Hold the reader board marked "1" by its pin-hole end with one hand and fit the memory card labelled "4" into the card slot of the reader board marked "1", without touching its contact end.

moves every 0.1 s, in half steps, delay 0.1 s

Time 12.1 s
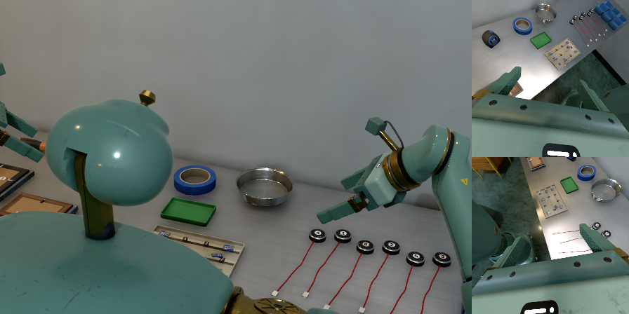C529 R548644470436567538548496588110e593650392 L406641509569568525538495408110e332651454

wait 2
L499498499e507512510
Le510518513
R497500500500500500460 L503502500500500500460
R496502501500498500460 L513508502499500499460e508510511
R494508503501498501460 L527518505496500496460e508508511
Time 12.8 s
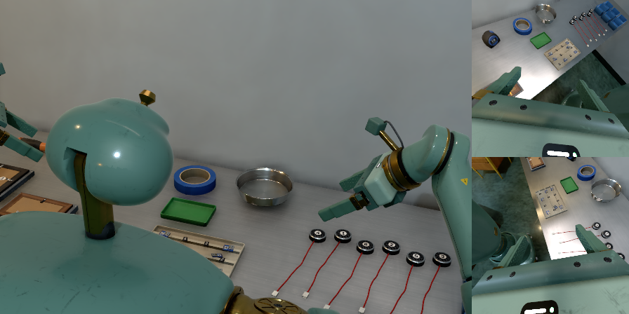C529 R548644470436567538548496588070e593650392 L406641509569568525538495408092e333654456

R491518511500496503460 L545528512490502493469e510506516
R487524515501494504470 L562538515489504491500e515508524
R483532519501492507500 L577546517487504490500e529524539
R478538524501490507500 L589550517487504490500e546540550
R474544528501488507500 L595548512486506491500
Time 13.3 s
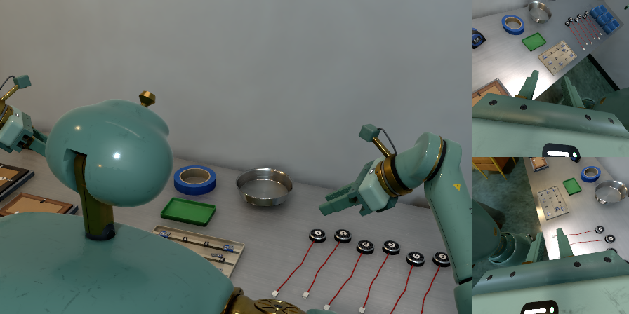C529 R545650474431564534543498590025e591655396 L421651513574565517535484408046e339659464

R473548529501488507500 L596546507487508493500
R473552529501488510500 L596544505490508496500
R471550531503486509500 L598544500490508498500
R471550531503486509500 L598544495490508498500
R471550531503488509500 L598544492492508500500
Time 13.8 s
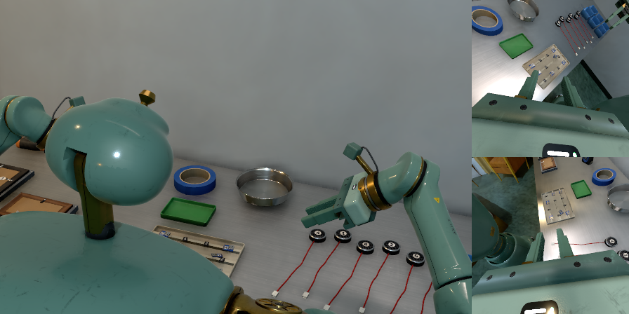C529 R537663482423558526532499595025e587663404 L447663514577563504527473408046e357669478

R471550531503488509500 L598544489493508504500
R471550531503488509500 L599546488494508506500
R473552529500488508500 L598550486496508507500e584524530
R473550529501488507500 L594552488497508508500e584522524
R473548529503486509500 L591554487500506511500
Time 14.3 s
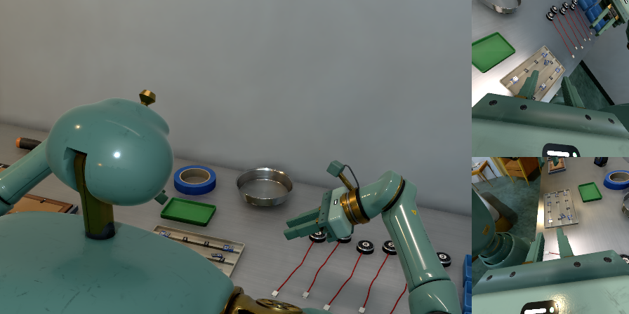C529 R530677491416551517520501598025e581670413 L472676512574567494521468408046e378675487

R473546529503488509500 L586558489503506514500
R475544526501490507500 L579562493504506516500
R480538522501490504500 L565560498504504513500
R483528519501492504500 L547554499504502510500
R486522514501494504500 L527546499503502506500
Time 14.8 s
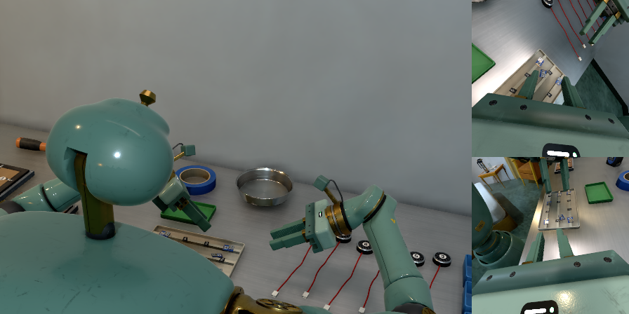C529 R524688497412546509510500599025e575673421 L491690510566575491519471406046e393676490

R491514508 L513532499
R496508504 L503518500501500501500
R497502503500500500500
L499502499
hold
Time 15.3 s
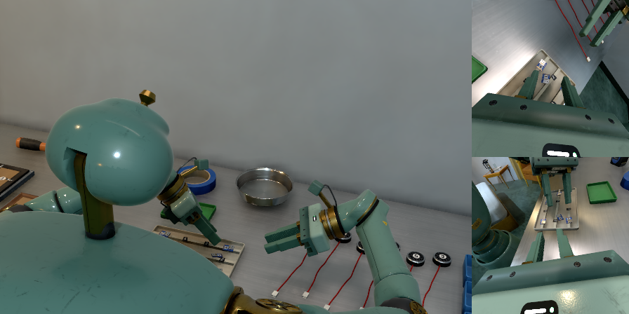C529 R522692500410544506507500600025e572674424 L495697510563577491519473406046e396678489

hold
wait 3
R500498497 L499498499
hold
hold
R499498499
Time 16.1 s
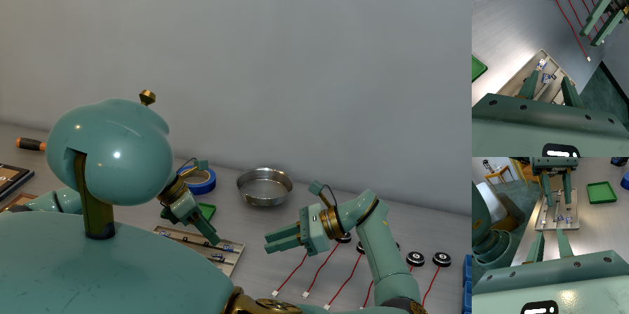C529 R522691500410544507507500600025e572674424 L495697510563577491520473406046e396678489

hold
L500498497500500500476
L500502497
L501510499
L501520499501502499500
L501528499
L501528499500502497500
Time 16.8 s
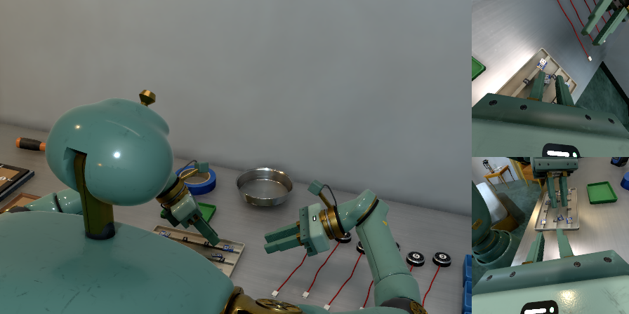C529 R522691500410544507507500600025e572674424 L495700510563577491519474405022e396679488

L501524496
L501520496
L501516496
L500510497
L500504497
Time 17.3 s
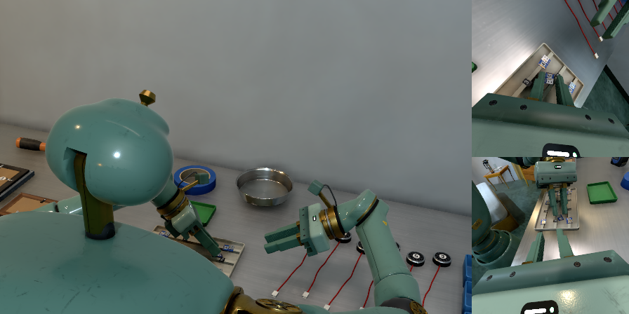C529 R522691500410544507507500600025e572674424 L496706509564576491518473405022e396682487

L500502497
hold
L499500499
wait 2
L499500499499500501497
hold
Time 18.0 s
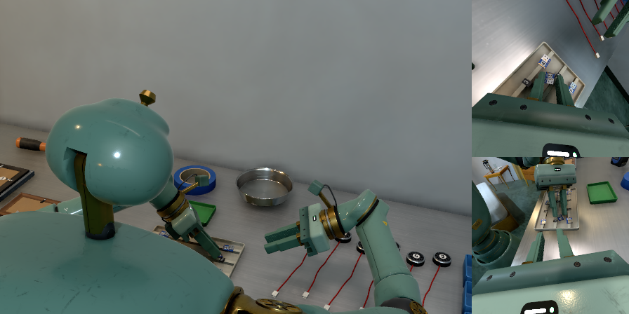C529 R522691500410544507507500600025e572674424 L496707509564576491518474405022e396682486

L500498500500500500497
hold
L500498500500500500497
hold
L500498497500500500497
L500498497500500500497
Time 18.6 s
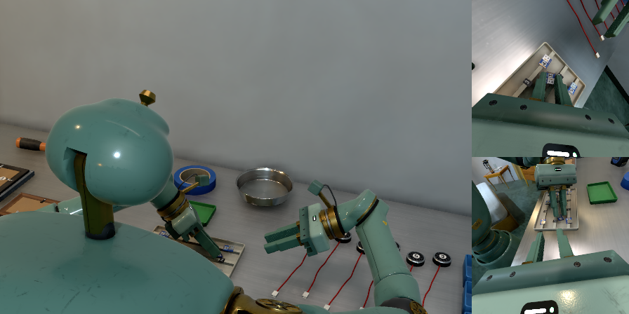C529 R522691500410544507507500600025e572674424 L496707509564576490518473405017e396682487

L499500499500500500497
hold
L500498500500500500497
hold
L499494499
L499490499
L499484499
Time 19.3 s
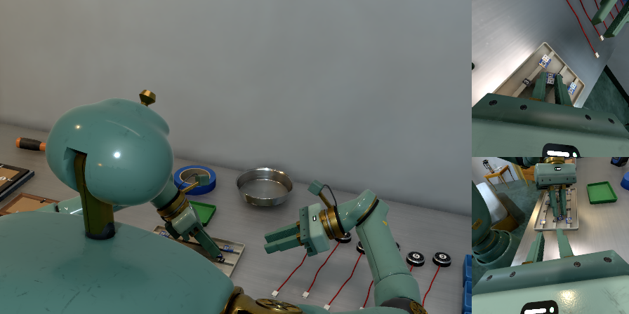C529 R522691500410544507507500600025e572674424 L496706509564576490518473405017e396682487

L503478497501502499500
L507470496504502496500e506498503
L513464493509504492500e506502500
L520464489512508486500
L529466484514510480500
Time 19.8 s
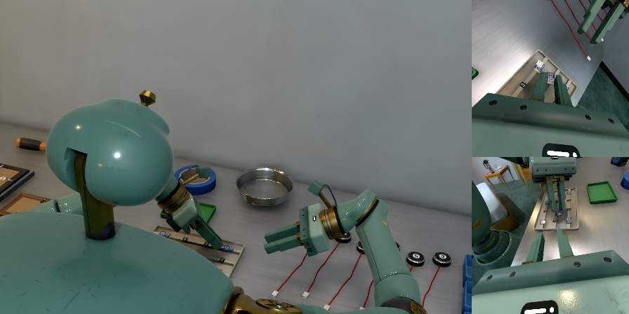C529 R522691500410544507507500600025e572674424 L498698508568573492513477403017e397681487

L534474481516512476500
L539478477517514475500
L540480478519514473500
L537480478519512473500
L533482479516512476500
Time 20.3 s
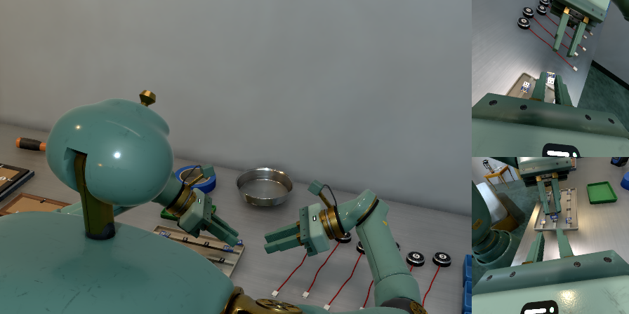C529 R522691500410544507507500600025e572674424 L508693503581558494498492400017e399687484

L526486483513510482500
L517490489510506487500
L510494493506504492500
hold
L501498499
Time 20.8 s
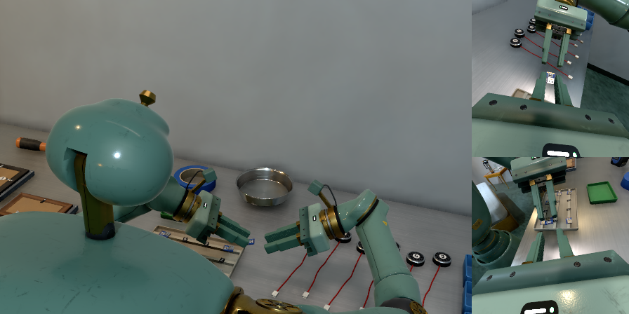C529 R522691500410544507507500600025e572674424 L512691500587550493492500400017e401689482

hold
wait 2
R494500500
R486500500
R477502500
R475504500501502501500
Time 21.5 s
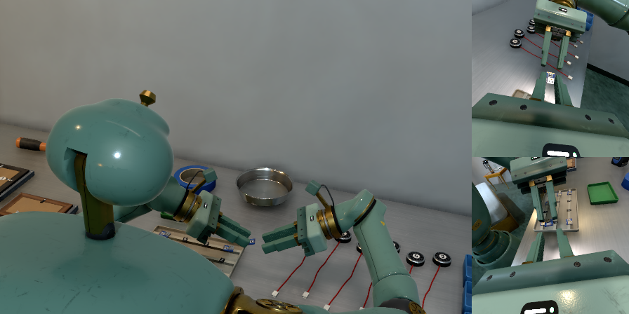C529 R520692500410544507507500600025e572675424 L513691500587550493492500400017e401689482

R475504500
R477502500
R484502501
R490502501
hold
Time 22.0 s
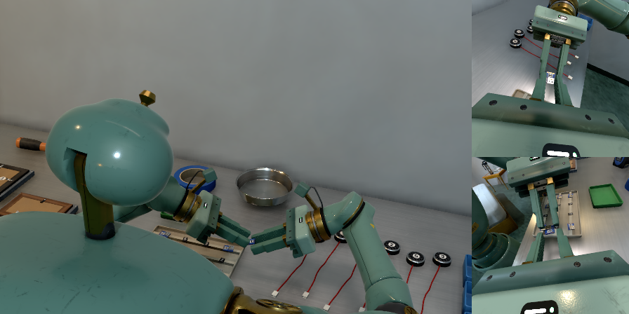C529 R515693500410543508508500600025e570677424 L512691500587550493492500400017e401689482

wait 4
R500500497
R500502497500500500494
hold
R500500500499500501494
hold
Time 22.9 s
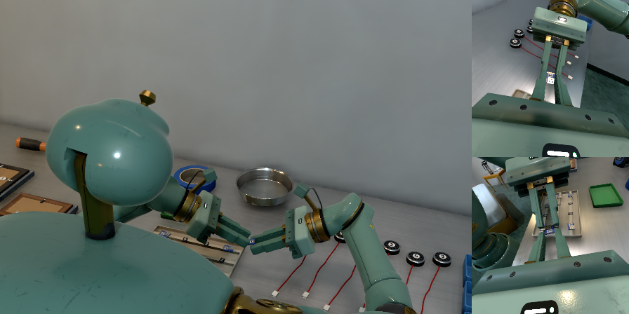C529 R515693500410543508508500600019e570677424 L513691500587550493492500400017e401689482

hold
hold
R499498499501500499494 L499498499500500500507
hold
R500500497500500500500
hold
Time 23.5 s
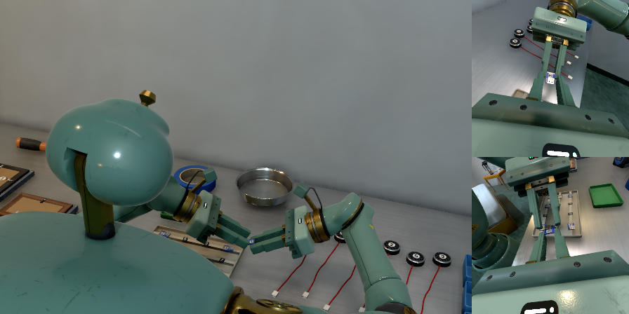C529 R515693500410543508508500600017e570677424 L512690500586550493492500400024e401689482

hold
hold
L499498499
L496494499
L489492500500500503500
L482488501501498507500
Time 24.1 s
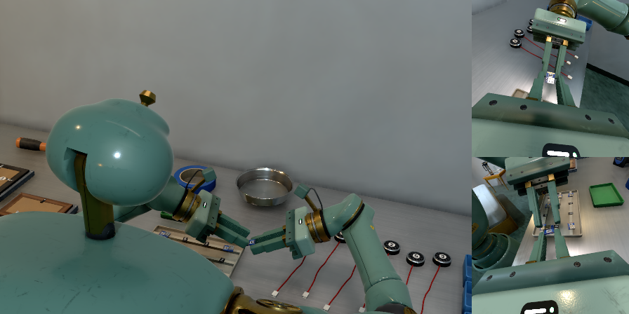C529 R515693500410543507508500600017e570677424 L511690500586550493492500400024e400689482

L473490501501496513500
L466494502500494520500
L465498501498488524500
L468502498497480523500
L472506497494472520500
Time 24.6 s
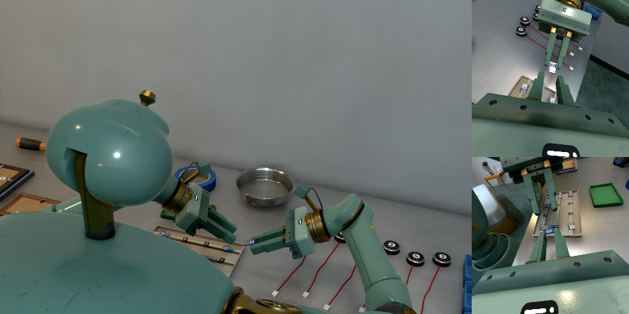C529 R515693500410543507508500600017e570677424 L504689501577564500502498400024e396683486

L475508497493466518500
L476508495494466517500e504492504
L476508495494466517500e504488507
L476508495494464514497e498474516
L477508497496462513500e494460523
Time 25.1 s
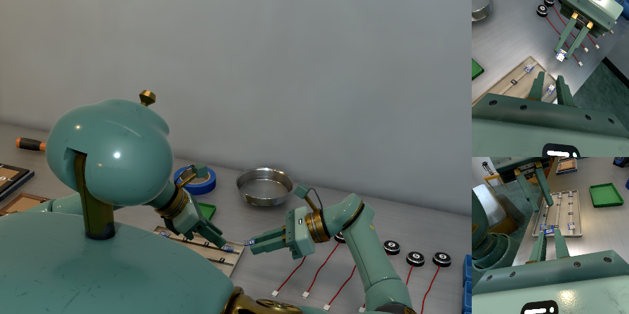C529 R515693500410543507508500600017e570677424 L497691500564574518533494406021e395679489

L477508497498462510500e494454523
L479508498500462506500e495452521
R499498499 L477510497500462506500e500436525
L477510497500460506500e504410533
L477508497500460506500e512396530
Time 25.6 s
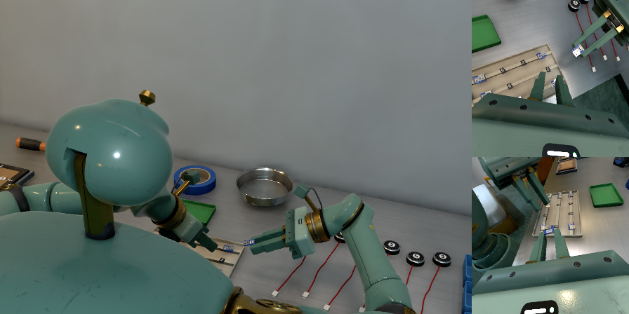C529 R515693500410543507508500600017e570677424 L492693499550578538564496423021e395663495

L476508498499460504500e522398523
L475508497499460504500e531410515
L475510497500460506500e539424509
L479510495500462506500e542438504
L479514495501466504500e540456501
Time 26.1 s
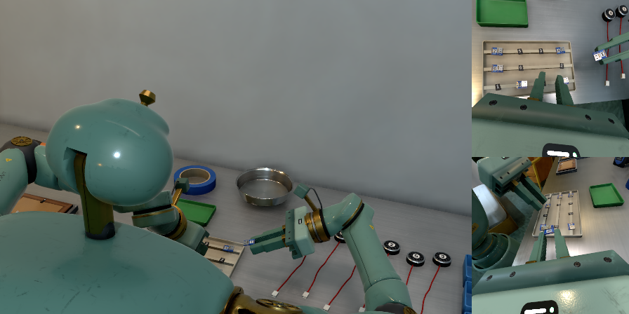C529 R515693500410543507508500600017e570677424 L486696498531579552586499450021e403642499

L483518497500474503500e530472499
L489524497500482503500e526486498
L494522497e520490498
L497518497500496500500e513494499
L499512499e506496500
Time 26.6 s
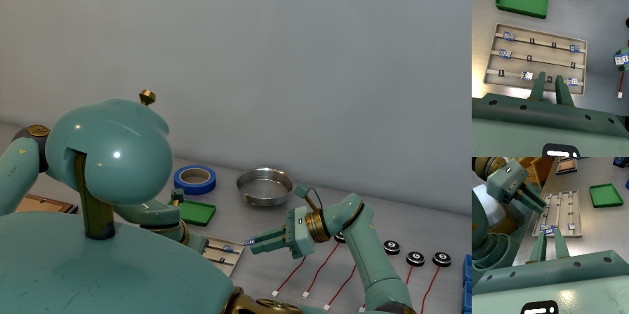C529 R515693500410543507508500600017e570678424 L483702498522579556593500463021e409637498

hold
hold
hold
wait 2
L501502499500498500497
L501506499
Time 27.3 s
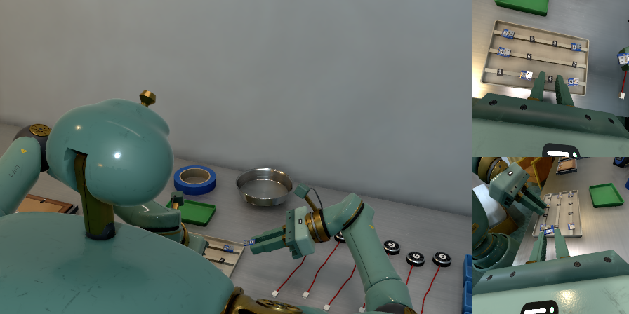C529 R515693500410543507508500600017e570678424 L483703498522580556593500463021e409637498

L501510499501496499497e511496497
L501510499501496499500e514492497
L503510497e514494497
L500510497500498500500e510498499
L499506499e507494499
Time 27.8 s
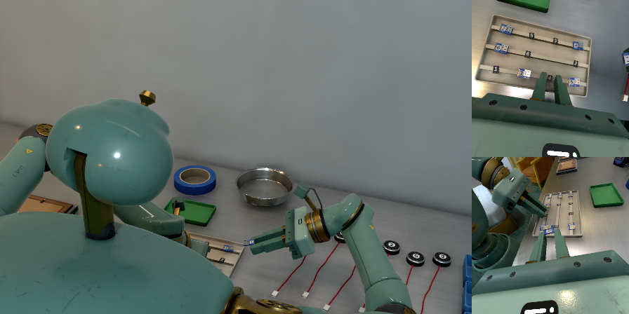C529 R515693500410543507508500600017e570677424 L484706498521579557594500466017e412636498

L499504499e509492497
hold
hold
hold
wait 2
L499498499500500500496
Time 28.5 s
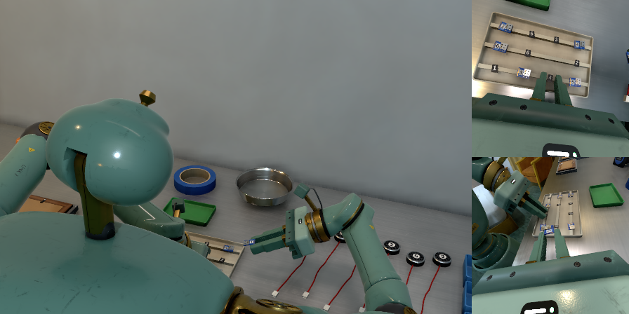C529 R515693500410543507508500600017e570677424 L484706498521579557594500466017e413635498

hold
L500498500500500500497
hold
L501500499500500500497
L500500497
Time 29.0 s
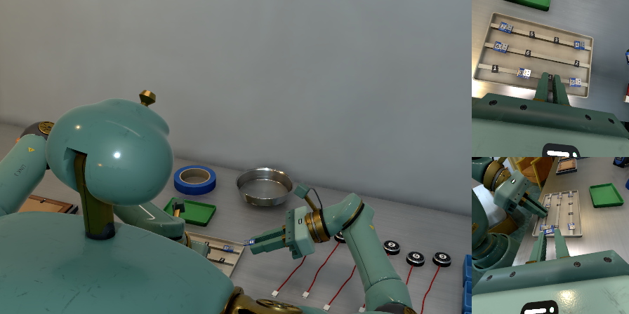C529 R515693500410543507508500600017e570677424 L484706498521579557594500466011e413635498

hold
hold
hold
L500494500
L500490500e501482499
L499486499e503474497
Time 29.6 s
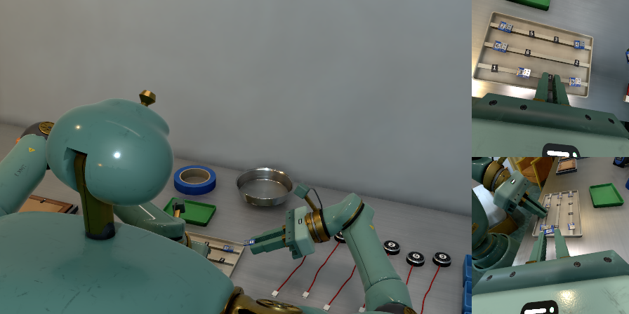C529 R515693500410543507508500600017e570677424 L484706498521579557594500466010e413634498

L499482499e504474496
L501474499500504500500e493476498
L504468501500510500500e487480498
L507470502497518500500e477484500
L511478500496526501500
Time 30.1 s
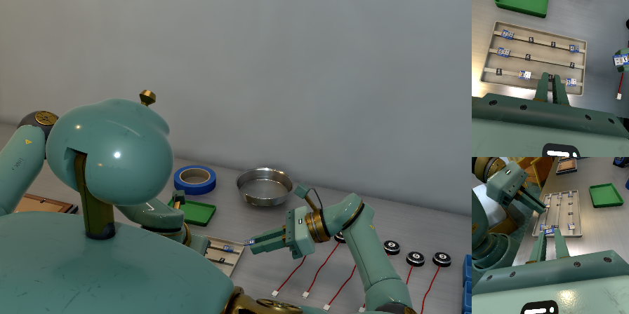C529 R515693500410543507508500600017e570677424 L485700498524579556592500462010e411628497

L514484503496532501500
L517490503494536500500
L516494502494538500500
L516494502494540500500
L516492502496540501500
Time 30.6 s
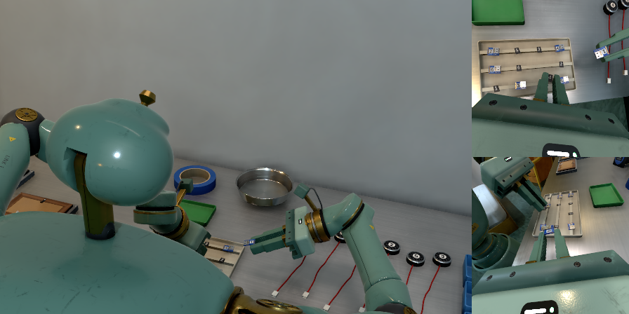C529 R515693500410543507508500600017e570677424 L489697498538582543576499435010e402629498

L516492502496540501500
L516492502494538500500
L514494503496538496500
L514494503499536493500
L514494503503536489500
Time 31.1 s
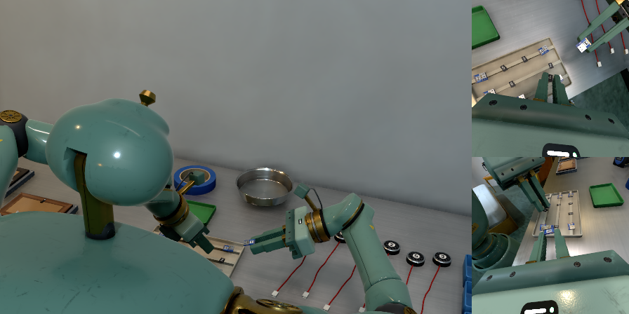C529 R515693500410543507508500600017e570677424 L492695499549583527552497415010e396630498

L516494502505536485500
L516496502506534483500
L516496502505534482500
L516496502505534482500
L514494500505534482500
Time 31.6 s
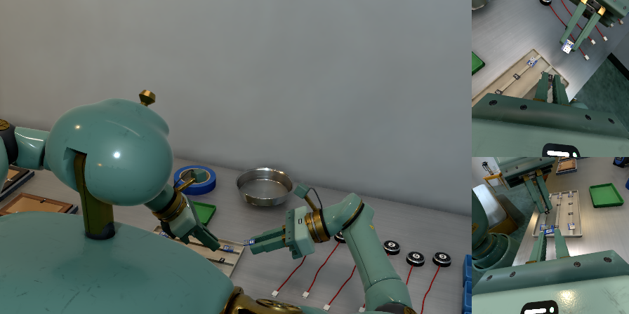C529 R515693500410543507508500600017e570677424 L497694500566574509519496402010e389636498

L514494500506532483500
L518494502506528483500
L523494500504522487500
L523492498503514492500
L521494496e520498503
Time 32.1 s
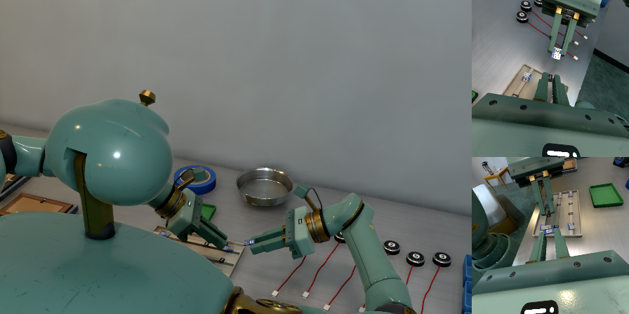C529 R515693500410543507508500600017e570677424 L502693501576565495494499400010e389641498

L517494497501502499500
L511496497
L504498499
hold
hold
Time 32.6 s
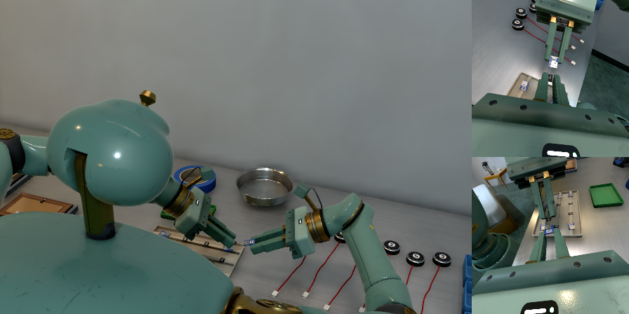C529 R515693500410543507508500600017e570677424 L505692500577564494492500400010e392640498

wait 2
L503498497503502506500
L507498493505504511500
L510496493504504510500
L510496496503502506500
L509496497
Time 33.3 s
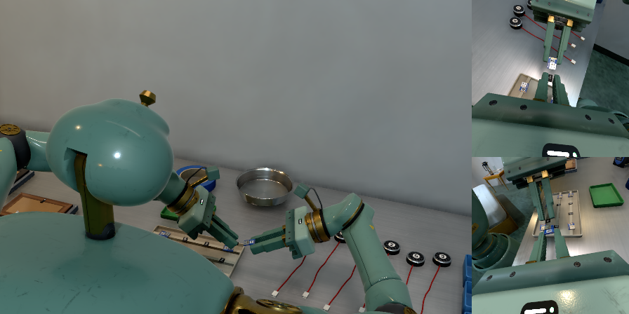C529 R515693500410543507508500600017e570677424 L506692500573569494490502401010e396637499

L507496499
hold
L501498499
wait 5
L503498500
L504498499
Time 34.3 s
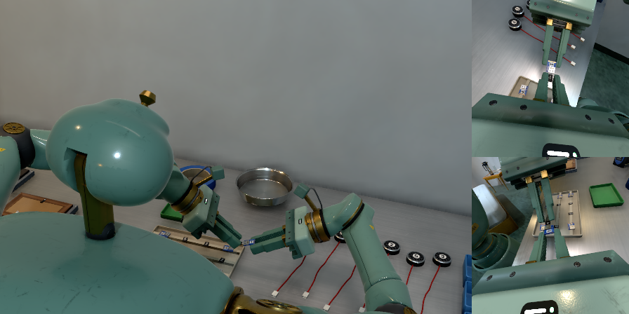C529 R515693500410543507508500600017e570677424 L508692499572569494490503401010e397637499

L504498499
L504498499
L504496499
L503496497
hold
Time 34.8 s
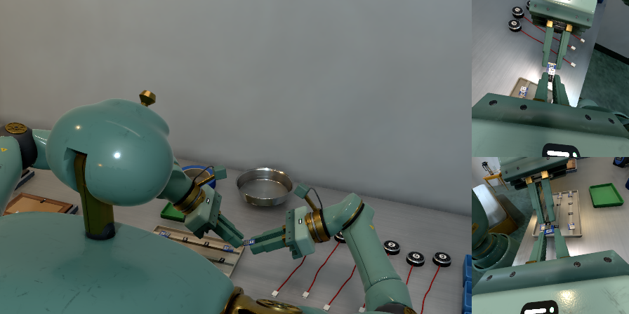C529 R515693500410543508508500600017e570677424 L509692499572569494490502401010e398637499

L501498499
hold
hold
hold
L501500499
hold
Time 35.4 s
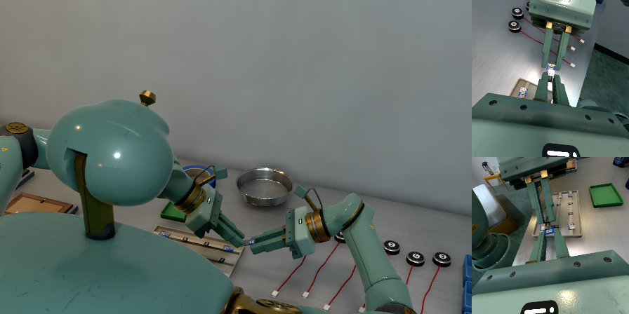C529 R515693500410543508508500600017e570677424 L509691499572569494490502401010e399637499

L501498499
hold
hold
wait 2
L504498499
L507498499
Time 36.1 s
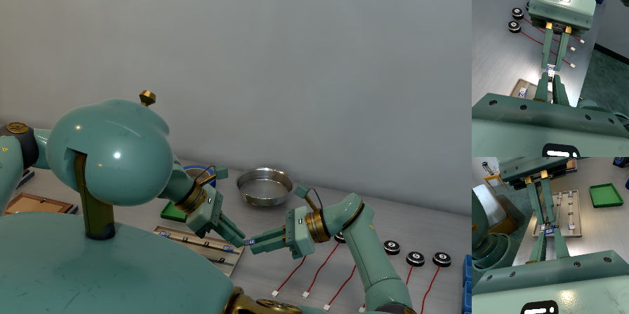C529 R515693500410543507508500600017e570677424 L510691499572569494490502401010e399636499

L507496499500500492500
L507496499499500484500
L507496499498500480500
L507496499498500477500
L507496499499500479500
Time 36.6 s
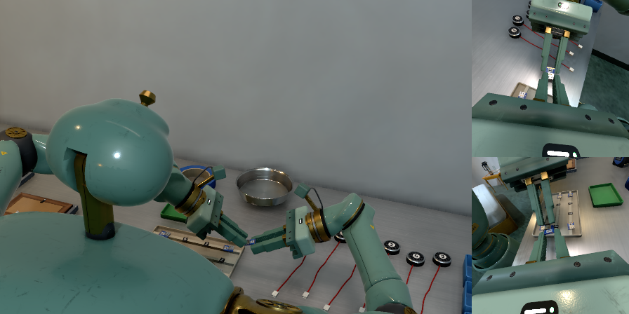C529 R515693500410543508509500600017e570677424 L511691499578563494490502401010e397640499

L504498499499500482500
hold
hold
hold
hold
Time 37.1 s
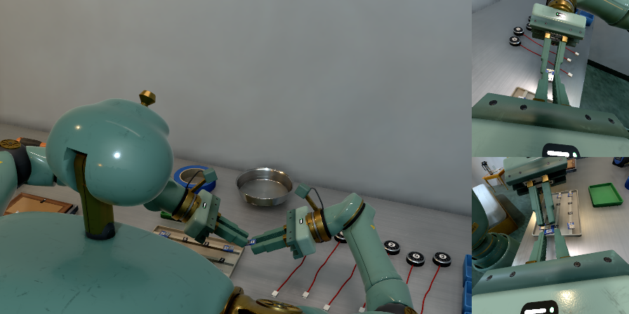C529 R515693500410543508509500600017e570677424 L512690499585553493490503401010e394646498

hold
L501500499
L499500499
L497500500
L497500500
L497500500
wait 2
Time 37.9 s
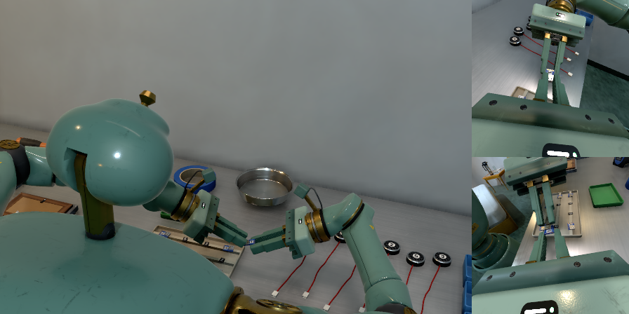C529 R515693500410543508509500600017e570677424 L511691499585552493490503401010e393646498

hold
hold
R499498499500500500511
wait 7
R501498499 L499500499
R506498497 L494500500
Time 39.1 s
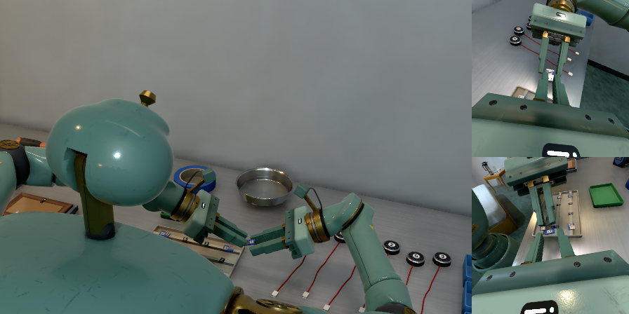C529 R515693500410543508509500600028e570678424 L511691499585553493490503401010e393646498

R513492490 L486502503499498501500
R519486476 L476504504499494504500
R522476457 L466508505500488508500
R524468438 L457510511500484514500
R524464430 L449512513501480518500
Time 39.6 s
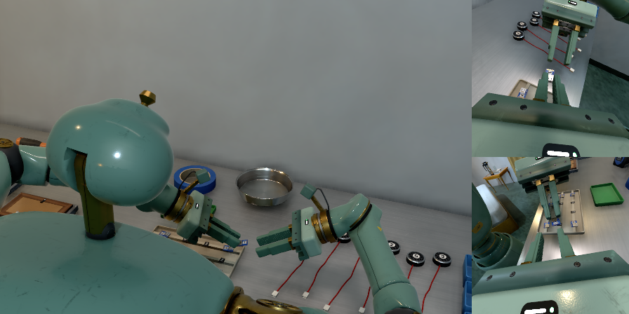C529 R519690494410543508509500600028e576677416 L505692500583556498496502400010e388643498

R522466431 L446514516501476521500
R517472442 L449516516501474521500
R509480461 L456520515500478520500
R506488477 L464522512498482516500e493490498
R502494490 L476524507498488510500
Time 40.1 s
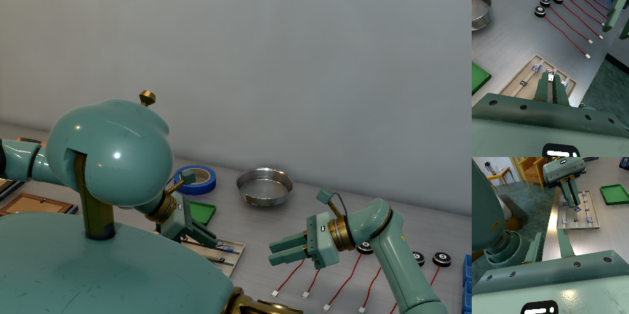C529 R524683480410543508509500600028e582675405 L493697505571569513516503401010e383641497

L486522503500494506500
R499498499 L494518500
L499510499
hold
hold
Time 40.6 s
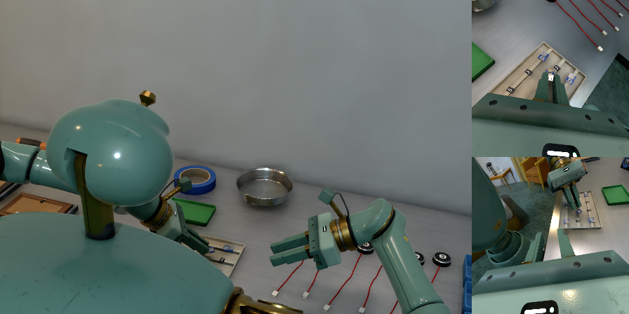C529 R524682479410543508509500600028e582675405 L490701505568572516520503402010e383642497

hold
L500498500
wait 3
L499502499
L497506500
L499512501
L499514501503500500500
L499514499
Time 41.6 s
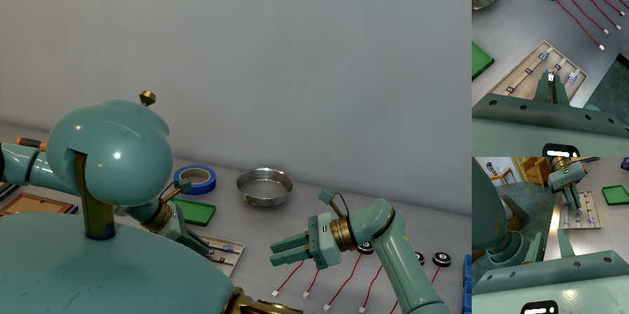C529 R524682479410543508509500600028e582675405 L490703506568572516520503402010e383643496

L499512499
hold
L500504500
hold
hold
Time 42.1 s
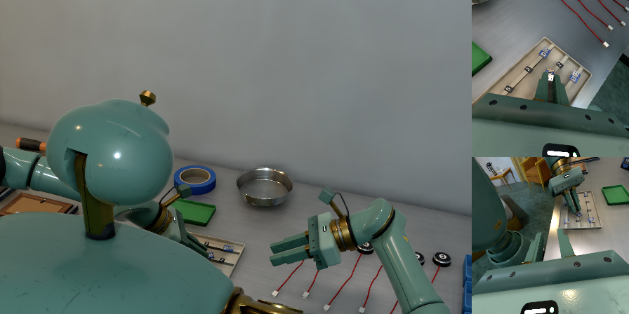C529 R524682479410543508509500600028e582675405 L490706506568572517520504402010e383645496

hold
L499500499500500500508
hold
L499498499
hold
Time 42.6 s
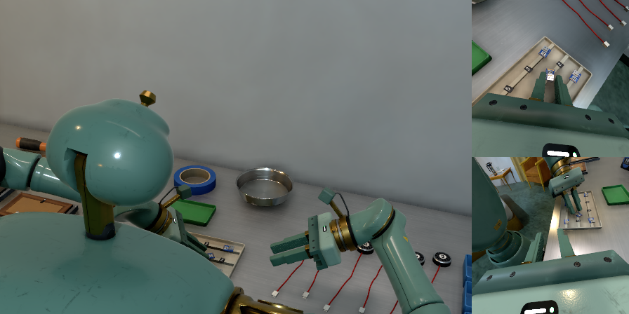C529 R524682479410543508509500600028e582675405 L490706506568572517520504402018e383645496

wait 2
L500496500
L500492500
L499490499
L497488497
L490480493500500500512
L480468486
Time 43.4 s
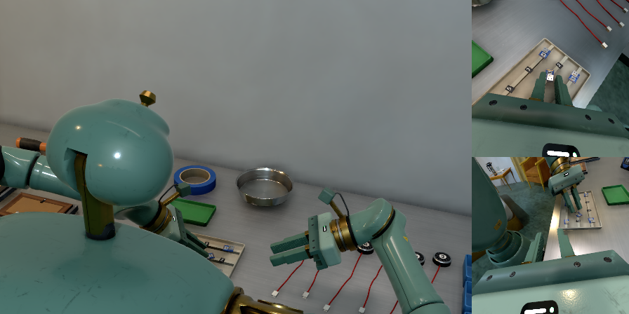C529 R524682479410543508509500600028e582675405 L489703506568572517520504402019e381643496

L469456480e466470491
L458446471e455464485
L454444467e451464481
L455446468e452468479
L464456474e459476481
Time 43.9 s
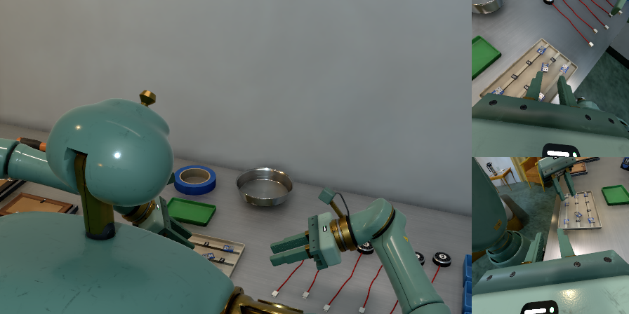C529 R524682479410543508509500600028e582675405 L480691499568571517520504402030e370635492

Re496506501 L475470483e473484487
L487484490e485490493
L494494494
hold
hold
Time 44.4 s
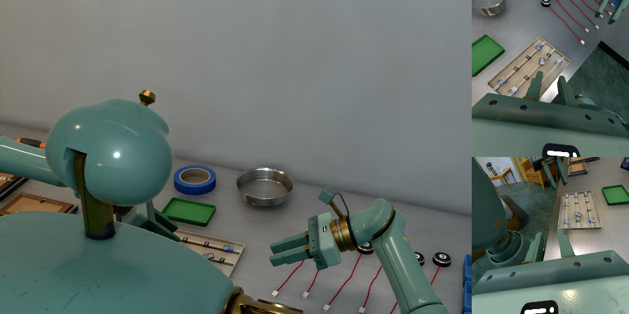C529 R524683479410543508509500600028e582676405 L475686496568572517520504402030e366633490

hold
hold
hold
hold
hold
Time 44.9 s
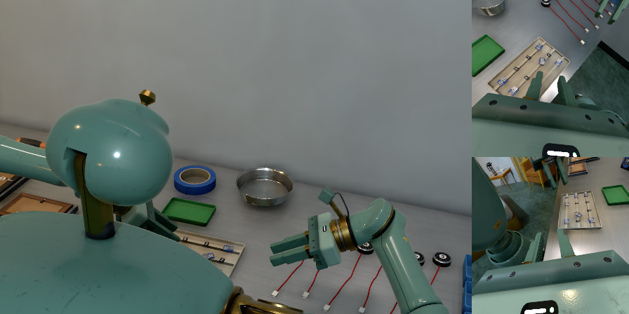C529 R524682479410543508508500600028e582676405 L475685496568572517520504402030e366633490

hold
hold
hold
hold
hold
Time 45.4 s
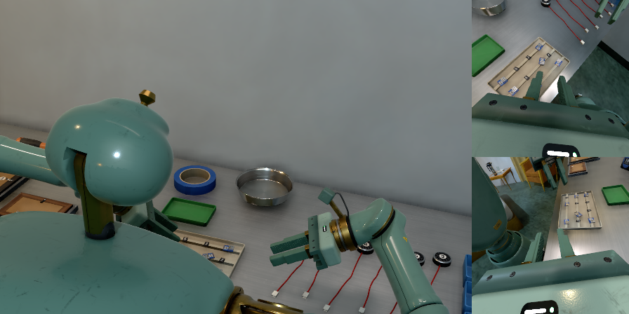C529 R524682479410543508508500600028e582676405 L475685496568572517520504402030e366633490

done
